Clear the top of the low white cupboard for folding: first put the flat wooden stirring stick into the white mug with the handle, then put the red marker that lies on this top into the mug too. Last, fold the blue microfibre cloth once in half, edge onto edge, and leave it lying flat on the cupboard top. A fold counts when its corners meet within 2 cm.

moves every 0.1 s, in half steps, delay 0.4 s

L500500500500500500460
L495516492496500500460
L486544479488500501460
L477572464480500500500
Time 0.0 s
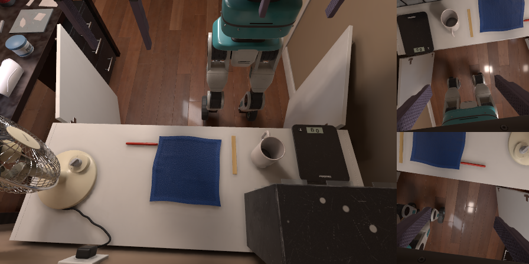C568 R448589346500600500400500504128e429533418 L548570346500600500400500504128e617517372

L472592452474500500460e489510489
L468602448470500502460e483510489
L467604447470500502460e475512488
L467604447470500502464e463514487
L465604447470500502500e455516488
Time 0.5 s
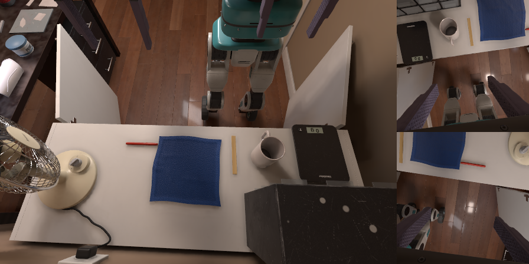C568 R448589346500600500400500504128e429533418 L546579341500600492400500504100e616519371

L465604447470500502500e443520489
L468602448470500502500
L472602454470500502500e433536488
L479604462472502502500e447562468
L486608471474502502500e466588451
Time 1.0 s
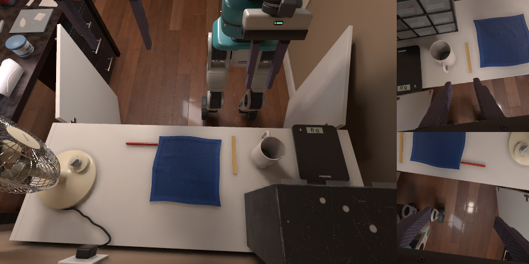C568 R448589346500600500400500504128e429533418 L536611326499593463400501504044e607523367

L491610483476500502500e475606446
L495602488480500502500e484614451
L497592490484500503500e501614458
L499580488490500503500e509610467
L501566486e514598477
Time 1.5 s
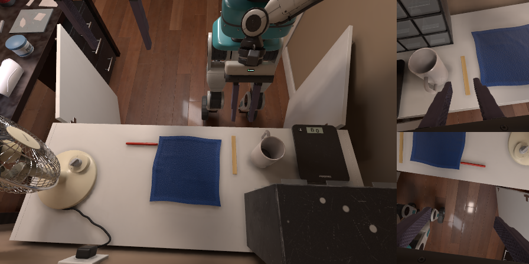C568 R448589346500600500400500504128e430533418 L530640315498581441400501505044e592537360

L501552488498500500500e519580484
L501542490e507554493
L499526492e504530498
Le498508500
hold
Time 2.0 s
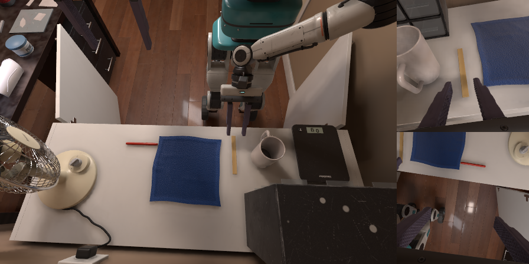C568 R448589346500600500400500504128e429534418 L529660313497575434400500505044e592567350

hold
L500502500
L500510502
L498518502
L498520502
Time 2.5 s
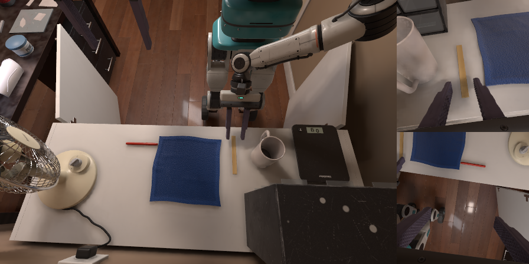C568 R448589346500600500400500504128e429533418 L529666311497574433400500505044e593574349

L500518502
L500512500
L500506500
hold
hold
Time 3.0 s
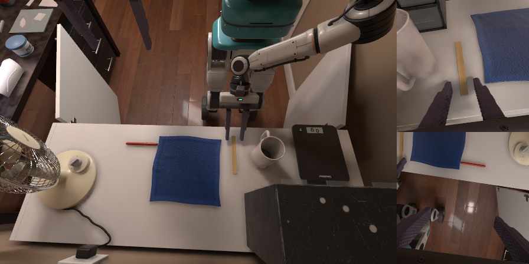C568 R448589346500600500400500504128e429533418 L529670312497574433400500505044e592576349

L500506498502498500460
L500506498502498500460
L500506498500500500460
hold
hold
L500506500502500500477
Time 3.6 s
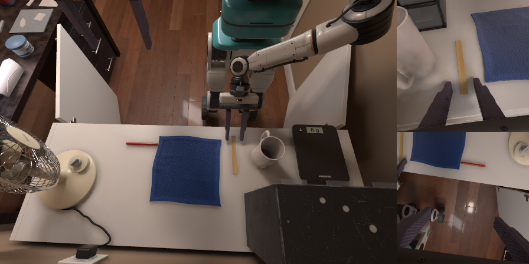C568 R448589347500600500400500504128e429533418 L529671312497574433400500504043e592577349

hold
hold
hold
hold
L498492500
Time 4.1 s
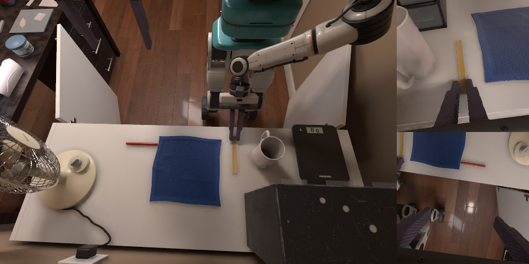C568 R448589347500600500400500504128e429533418 L529671312497574433400500504015e592577349

L498472500
L500436500508500499500
L502410504516500499500
L502392504522500498500
L500382506526500500500
L499378506528500500500
L500380506528498500500
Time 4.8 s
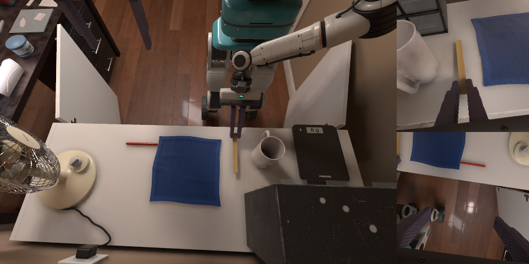C568 R448589346500600500400500504128e429533418 L529661312497577436400500504015e594572349

L504396504528494502500
L510416497527486506500
L515440491527478512500
L521460484528470518500
L523472482528466520500
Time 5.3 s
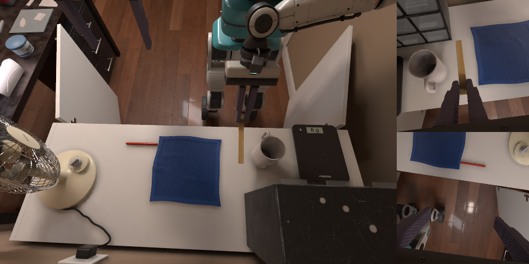C568 R448589346500600500400500504128e429533418 L529629313498590457400499503015e603554350

L523474482526466518500
L521474484526466518500
L521474482526466520500
L521476482528466520500
L520478480528466518500
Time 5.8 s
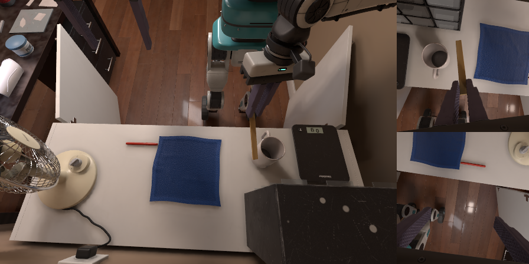C568 R448589346500600500400500504128e429533418 L534615310492598481404487477015e609552350

L521480482528466518500
L518480480526466518500
L518482480526466520500
L518486480526466520500
L520490480528466518500
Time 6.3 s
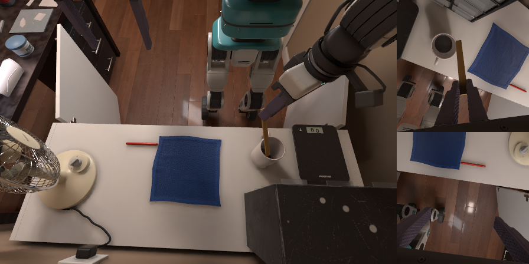C568 R448589346500600500400500504128e429533418 L540609305477597501419482444015e614555349

L518494478528468518500
L518496478526466520500
L518498478526466520500
L516498481523472516500
L511498485517480511500
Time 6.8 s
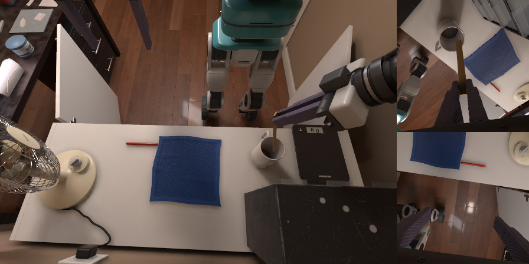C568 R448589346500600500400500504128e429533418 L545605300457589515445488417015e619560348

L505500492508488505500
hold
hold
hold
L498522500
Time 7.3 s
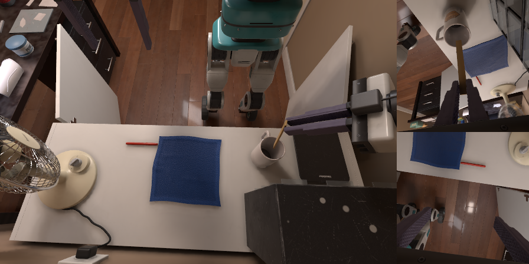C568 R448589346500600500400500504128e429533418 L549604295441578519469500405015e624566347

L498546500
L500568500
L500580500
L498586502
L498584500
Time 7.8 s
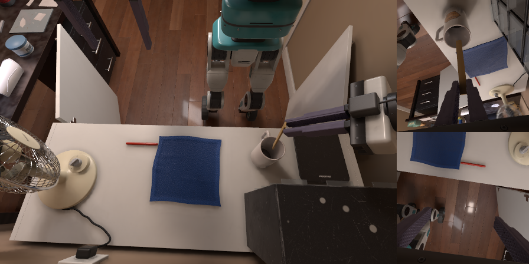C568 R448589346500600500400500504128e429533418 L549607295440578519470500405015e625567347

L498574500
L498562500
L500544500500500500500
L500526500
L500512500
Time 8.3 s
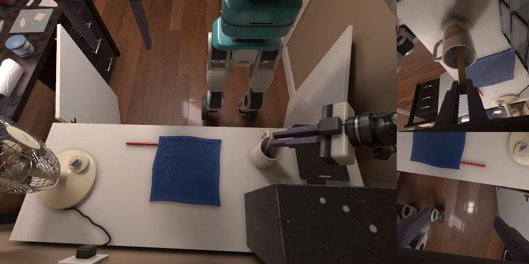C568 R448589346500600500400500504128e429533418 L549627295440578519470500405015e627578347

hold
hold
L500498500500500500513
hold
hold
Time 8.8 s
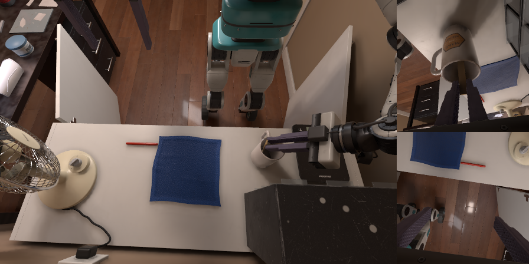C568 R448589346500600500400500504128e429533418 L548637295440578519470500405015e627583347

L500500500
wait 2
R500500500500500500460 L502498500
R500500500500500500460 L508484497
R500500500500500500460 L514466495
L521450492
L527440492498502498500
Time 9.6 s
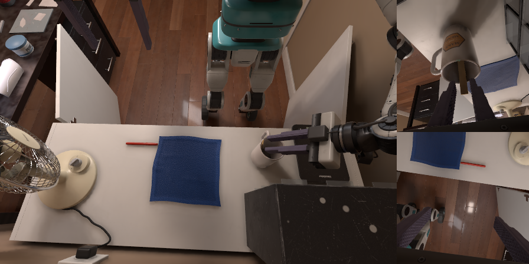C568 R448589346500600500400500504128e429533418 L548637295440578519470500405028e627583347

R500500500500500500460 L533436489492508497500
R500500500500500500460 L539438487485514493500
R500500500500500500469 L543440484477520490500
L545440482473526486500
L547440480471528486500
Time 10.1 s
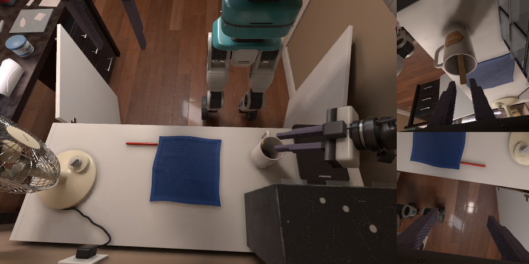C568 R448589346500600500400500504090e429533418 L553627294440578519469499405028e629578347

L543442480471526486500
L539452485475522488500
L529462488481518492500
L515480493490510495500
hold
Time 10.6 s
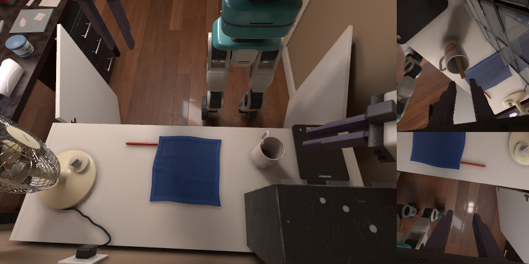C568 R448589346500600500400500504040e429533418 L565610289451587511450483415028e629566348

hold
L500500500
hold
R496500500500502500500
R484500499498508498500
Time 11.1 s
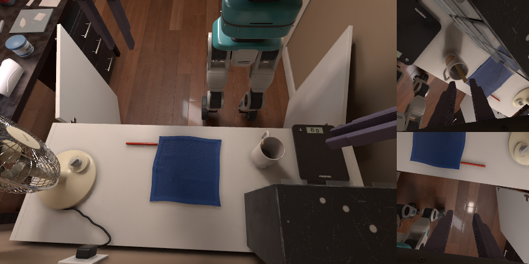C568 R448589346500600500400500504040e429533418 L571602286458591504438475425028e630560349

R468498499494516497500
R452500498491526493500
R438504499491534491500e480528528
R426510500491540489500e479536532
R416518503491546487500e475550532
R410532507491552483500e473560532
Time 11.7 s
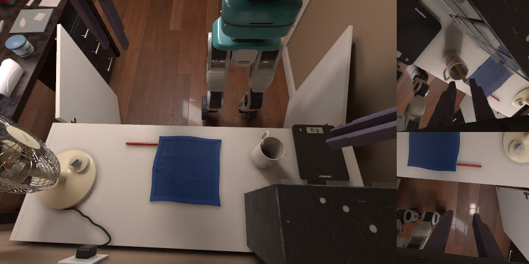C568 R443589346502600497401502513040e428535420 L571602286458591504439475425028e630560349

R408546508492554481500e474568528
R412562507496556478500e475578516
R422580504500556474500e479584508
R438596499504554474500e484586499
R457608490508552473500e487588483
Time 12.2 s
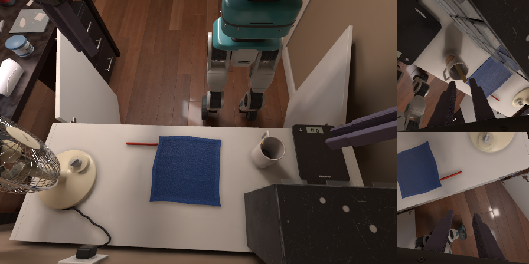C568 R421594347512598485417519552040e421547428 L571602286458591504439475425028e630560349

R478616478512546473500e495590466 Le498492500
R497620466516540475500e502588452
R516614455520536478500e511576441
R534604445521530484500e516564430
R545590438521524490500e522550424
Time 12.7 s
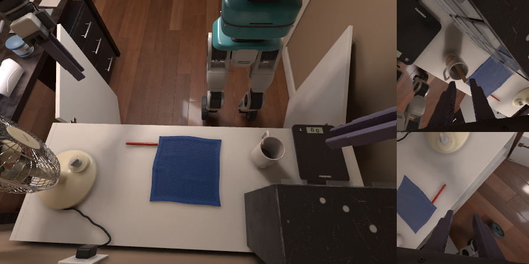C568 R404619346528593477460533585040e416571429 L571602286458591504439475425028e630560349

R551574436522520494500e528538421
R553556433520516498500e531524419
R553542435518512503500e534512423
R547528440515510507500e532504429
R540516445513508511500e533496437
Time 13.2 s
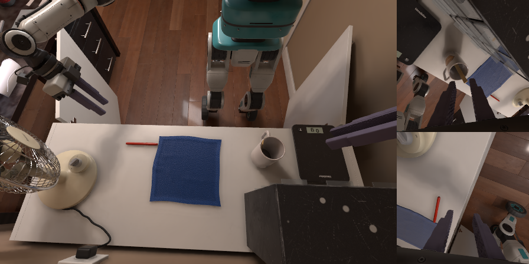C568 R412647332538591485491519598040e420591411 L571602286458591504439475425028e630559349

R534506451509506511500e528488446
R527500458507506511500
R519496466505504510500
R514494475503502508500
R507496485502502506500
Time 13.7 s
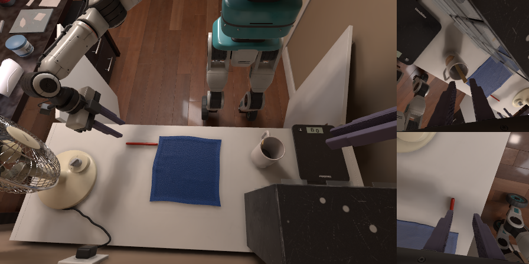C568 R425656316533594496501504600040e429594390 L571602286458591504439475425028e630559349

R503498494
hold
hold
R498504500
R496522502
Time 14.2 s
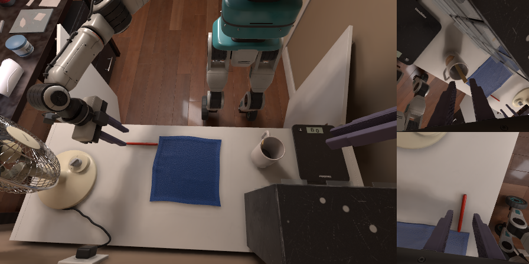C568 R429655309526597499504500600040e435592381 L571602286458591504439475425028e630559349

R496544502
R496562502
R498568500
R500550500
R500528500
R500514500
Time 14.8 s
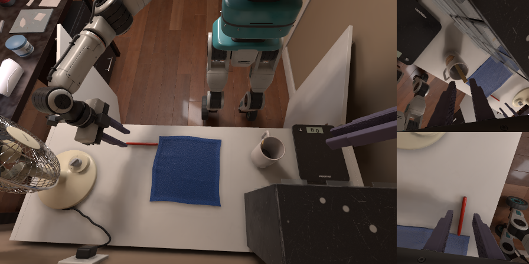C568 R429660309526597499504500600040e435593381 L571602286458591504439475425028e630559349

hold
R500502500
R500500500500502500460
R500500500
hold
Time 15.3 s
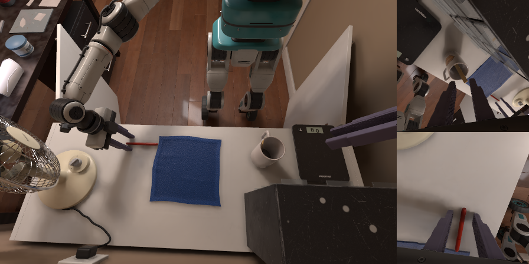C568 R428671309526597499504500600040e438598379 L571602286458591504439475425028e630559349

hold
hold
hold
hold
hold
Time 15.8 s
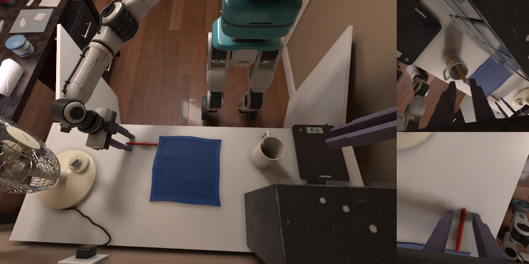C568 R428672309526597499505500600032e438598379 L571602286458591504439475425028e630559349

R500486500
R506468500498498502500
R526452496495492508500e470484529
R549446492491486513500
R571438490485480517500
R587432489484476523500
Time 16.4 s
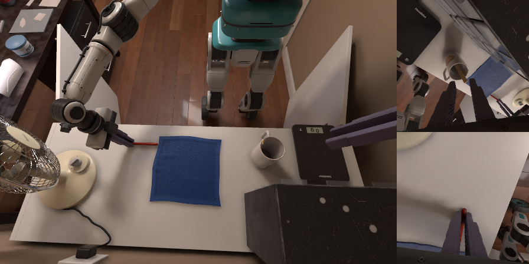C568 R429671309526597499505500600008e438597380 L571602286458591504439475425028e630559349

R597428486482474526500
R601428484482474526500
R599428484482474526500
R597426484482474526500
R599426484482474526500e530478455
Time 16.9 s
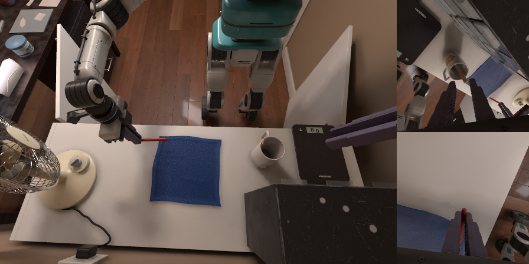C568 R443655307511599491490510599008e430594387 L571602286458591504439475425028e630559349

R599426484482474526500e538472449
R601428484482474528500
R603430483480474528500
R605432481480472528500
R607438481480472528500e566448446
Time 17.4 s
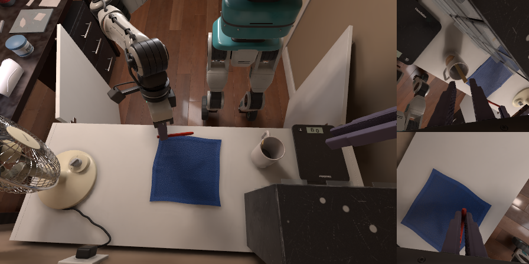C568 R470635302490596474462521590008e435589380 L571602286458591504439475425028e630559349

R613448481478470530500e572432450
R617456480478470530500e583438455
R619466480478470530500e591454460
R621478480479468532500e600472466
R625486480477468532500e606486471
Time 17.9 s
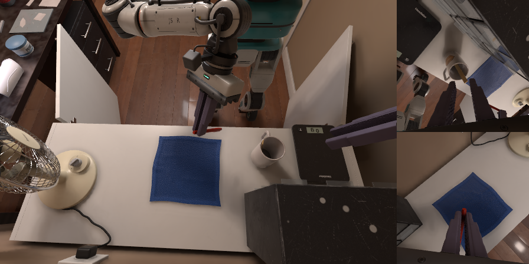C568 R499616298475584452435522573008e452580364 L571602286458591504439475425028e630559349

R627492481477468532500e607492479
R613498485478472528500e592490490
R591502486484476521500
R553502492491484513500
R520498498
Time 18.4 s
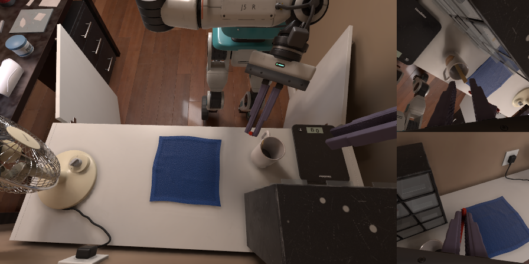C568 R532608292470563429412511547008e478569353 L571602286458591504439475425028e630559349

R502500500
hold
R500502500500500500500
hold
R498506500
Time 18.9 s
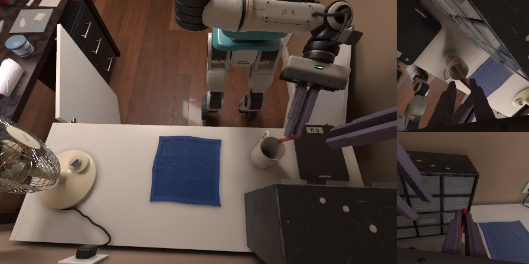C568 R552607289474548417405500530008e495568352 L571602286458591504439475425028e630559349

R500526502
R500550502
R502570504
R500582506e508538497
R500586506
R502582506
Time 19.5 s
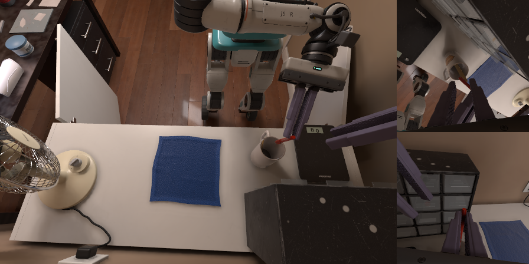C568 R552610290474549417405500530008e495569352 L571602286458591504439475425028e630559349

R502574506
R500558504
R500540502e504516502
R500524502
R500510500
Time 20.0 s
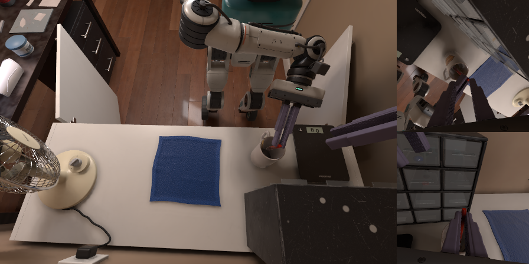C568 R552631291474548417405500530009e497581351 L571602286458591504439475425028e630559349

hold
hold
R500500500500500500510
hold
hold
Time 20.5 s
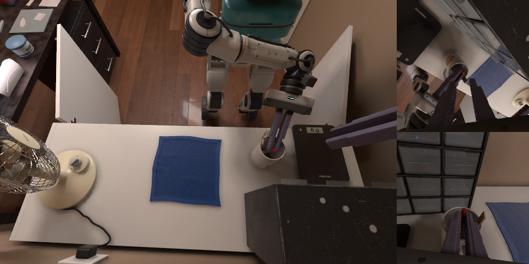C568 R552641292474548416405500530009e498586352 L571602286458591504439475425028e630559349

hold
hold
hold
R500498502
R503486508
R505468516
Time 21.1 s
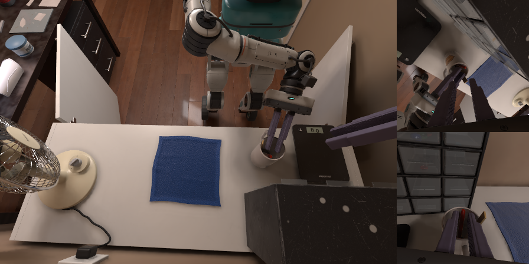C568 R552641291474548417405500530019e498586352 L571602286458591504439475425028e630559349

R504450526
R499440534
R471444533502498500500e464460497
R432460528506496500500
R400474522508494499500 L485508507494506497500
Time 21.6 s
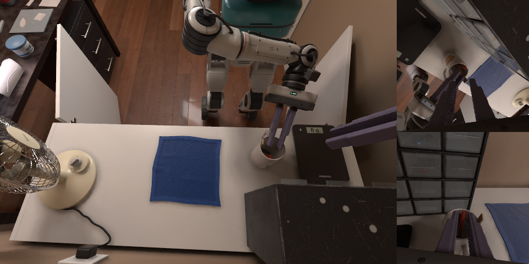C568 R553637294474549417405500530019e498584352 L571602286458591504439475425028e630559349

R385484520510494499500e369478521 L463520515485514493500
R383496520510494499500e368478535 L446528525475522488500
R385510520510492497503e370486551 L432536532469528485500
R387526521510492497500e371500565 L423540535465532485500
R387536519510494499504e384506574 L419538535465534485500
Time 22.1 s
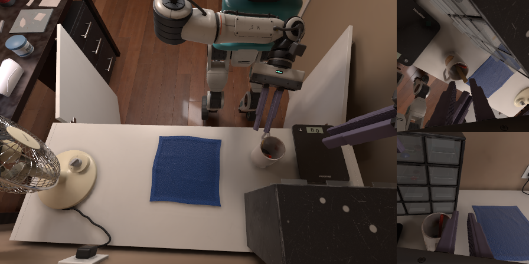C568 R537625302478552418403499525019e482576352 L569603287460592503436474428028e631559350

R389548519510494499500e393510585 L421538537465532485500
R391556519510492499503e400514597 L421538537465532485500
R391558521510492499500e408514606 L419540535465532485500
R391558521510492499500e421510613 L419538535465532485500
R391556519510492499500 L419536535465532485500
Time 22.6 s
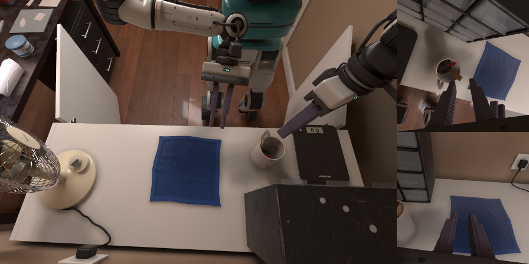C568 R506630307485560421402499518023e446574367 L549613296471594483415467459028e631559350

R393556519510492497504 L419536535464532483500
R405558516508494497500 L424544532464532483500
R423558510508496499500 L434554528465532485500
R450558500506496500500 L455574516467530487500
R473560492 L472594506469530487500
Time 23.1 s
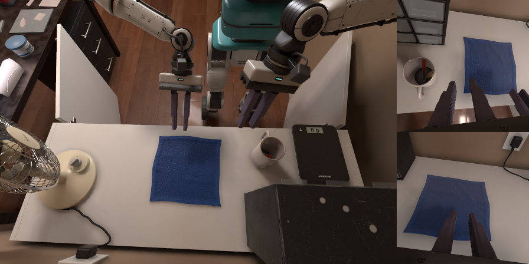C568 R477646313492567426401499510029e423577397 L527624306477588459404473497028e618557348

R491554489e508508473 L486602499473528488500
R499542488e509506469 L494600495477522490500
R499524492 L495590490483514493500
L495576488492506497500
L495556486
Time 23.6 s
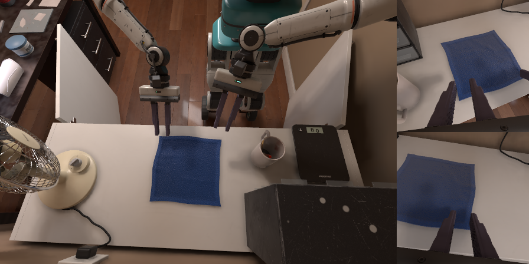C568 R461663314496571429400500506029e418580411 L513644311474576440405492531028e601562348

L497542488
L498526494
L498510498500502500500
hold
hold
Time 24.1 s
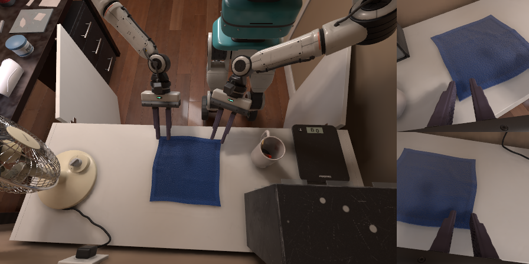C568 R461667312496571429400500506029e419581407 L512663308472571435408500540028e595576348

R498508504 L498506502
R499516508 L496514504
R499516506 L498516504
R500512502 L500512500
R500506500 L500508500
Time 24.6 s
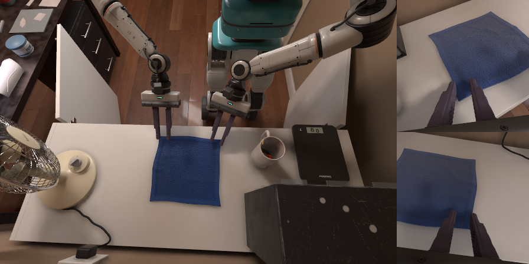C568 R461667312496571429400500506029e419581407 L511667307471571435409500541028e594579349

R500506500500500500490 L500504500500498500490
R502504500500500500490 L498504502500500500490
R504504500502500500490 L494504502500500500490
R504504500502500500490 L494504502500500500495
R504504500500500500491 L494504502502500500491
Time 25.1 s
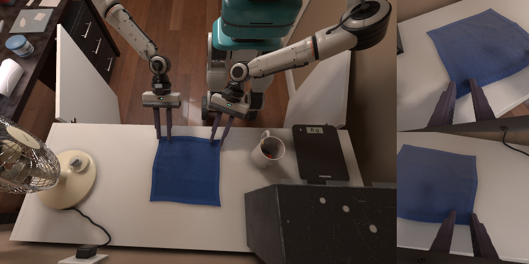C568 R461670313495570429400500506029e420582406 L511670308471571435409500540028e593581349

R506504500500500500495 L494504502
R506504500502500500495 L494504502500500500495
R504504500 L494504502
R504504500 L496504502
R504504500500500500500
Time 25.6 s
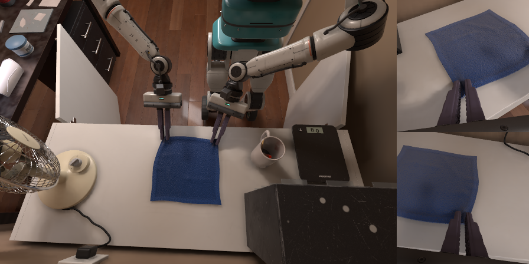C568 R462670313496570429400500506006e420582406 L510670308471570435408500540008e592582349

hold
R500504500500500500490
hold
hold
R501498512 L499498514
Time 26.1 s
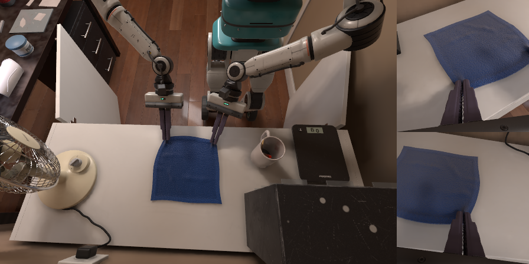C568 R463670313495570429400500507004e420583405 L509670309471570435408500540003e591582350

R502494526 L500494528
R502492546 L502492546
R503494558 L503494558
R503498556 L503498556
R502500544 L502500544
R500500524 L500502524
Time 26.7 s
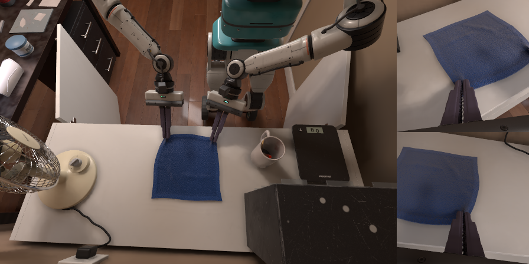C568 R464669316495570429400500507003e420583407 L509669312471570435409500540003e591581350

hold
hold
L500500500
hold
hold
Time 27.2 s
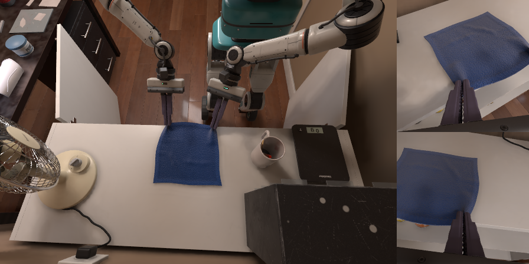C568 R464668328495570429400500507003e417582416 L509668324471570435408500540003e590581350

R499480492504500500500 L499480492
R498454480506500500500 L499452482
R500442472508500499500 L500440472498498498500
R501444466508500499500 L499444466
R499454458508500499500 L499452458496498500500
R498462450508498499500e505482463 L498460452496498500500
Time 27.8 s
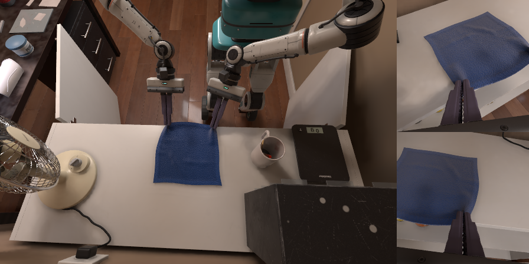C568 R464667327495571430400500507003e417582417 L509667323471570435408500540003e590580350

R499472444506500500500e510482451 L498472448496498500500
R499482442506500500500e514486447 L497482442
R497496440508500499500e518492446 L497496440498498500500
R497506436508500499500e521494440 L499506438496498500500
R497516436506500500500e525496440 L497516440
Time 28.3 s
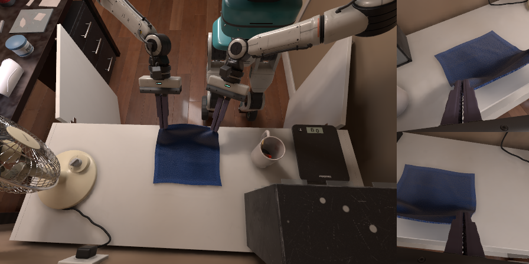C568 R464653317496576435400500506003e418577412 L509653313473569433408501539003e593571349

R499522440506500500500e527496442 L497522442496500500500
R497526444506500500500 L498526446
R498528446508500499500 L498528448496498500500
R498528452508500499500 L498526452
R499524458506500500500 L497524460496498500500
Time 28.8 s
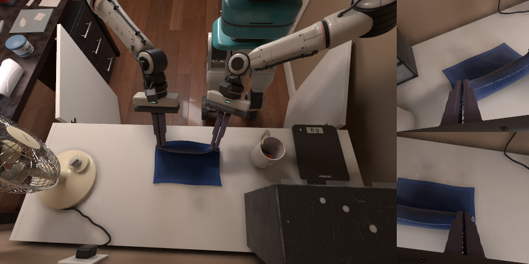C568 R463653300496581441400500507003e423575397 L508652297474567431407503538003e592573349

R499520466506500500500 L499520468
R500516472506500500500 L500516474
R501510482504498500500 L499508482498500500500
hold
R498500500500500500500
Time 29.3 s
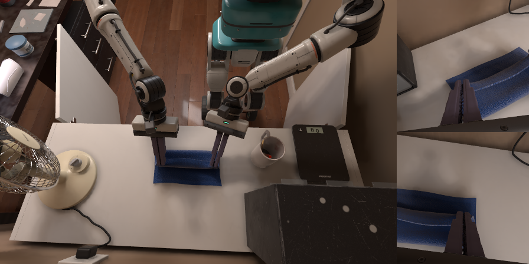C568 R463660287497584447400500507003e431576383 L508659284475565429407503536003e588581351

hold
R500500500 L502500500
hold
R500500500500500500513 L502500500500498500512
R498500500 L504498498
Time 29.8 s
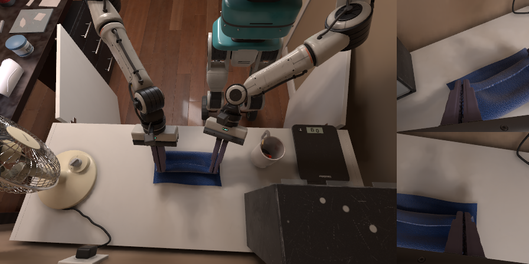C568 R462663282497586450400500506003e434577379 L507662280475564428407504536003e587584351

R494498500500500500523 L504498498500500500522
R490496501 L508496495
R490494501500500500525 L510496497500500500506
R490492501 L508492497
R494488500 L504488500
R498476502 L504478502
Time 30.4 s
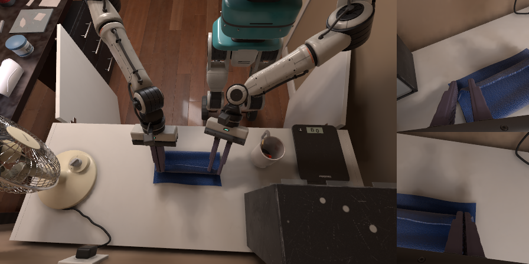C568 R462662282497586450400500506003e434577379 L508661279475564427407504535022e587583351

R500462504 L502466504
R501446508e493472511 L504450506
R501436516500500500512 L511438509500500498504
R500440530 L531432511
R501454540 L549430516500500500509
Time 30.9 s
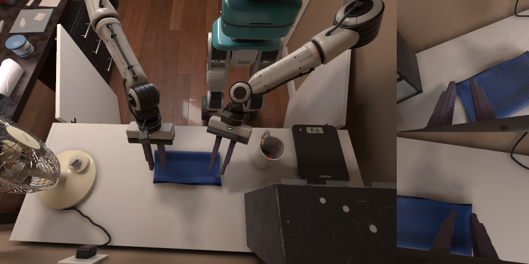C568 R460658282497586450400500506028e433576381 L510657279475564427407504535028e590581350

R500474528 L564428517
L568428516
L559438513
L547454512
L527474508
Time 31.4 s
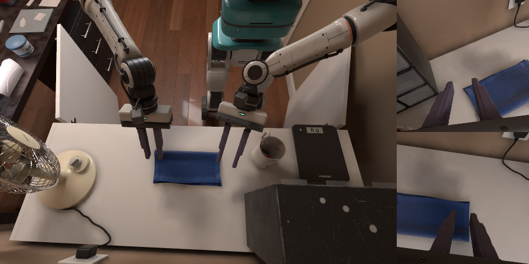C568 R460643289497586450400500506036e428570387 L518640282476564427407505535037e599567348

L508492501500500500503
hold
hold
hold
hold
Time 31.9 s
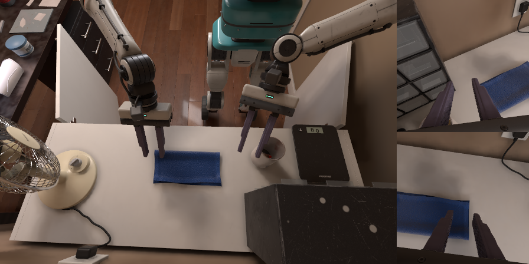C568 R460643290497586450400500506040e428569388 L530627286475564427407505536037e614555349

hold
hold
hold
hold
hold
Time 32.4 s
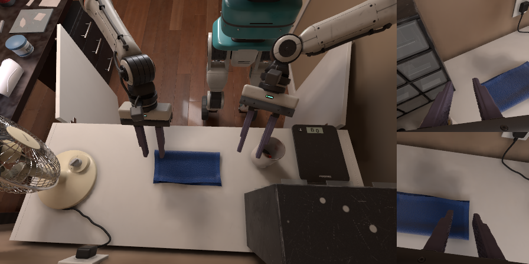C568 R460643290497586450400500506040e428569388 L530627285475564427407505536040e614555349

hold
hold
hold
hold
hold
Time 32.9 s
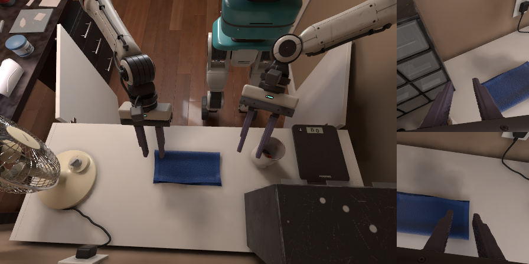C568 R460643290497586450400500506040e428569388 L530627285475564427407505536040e614555349

done
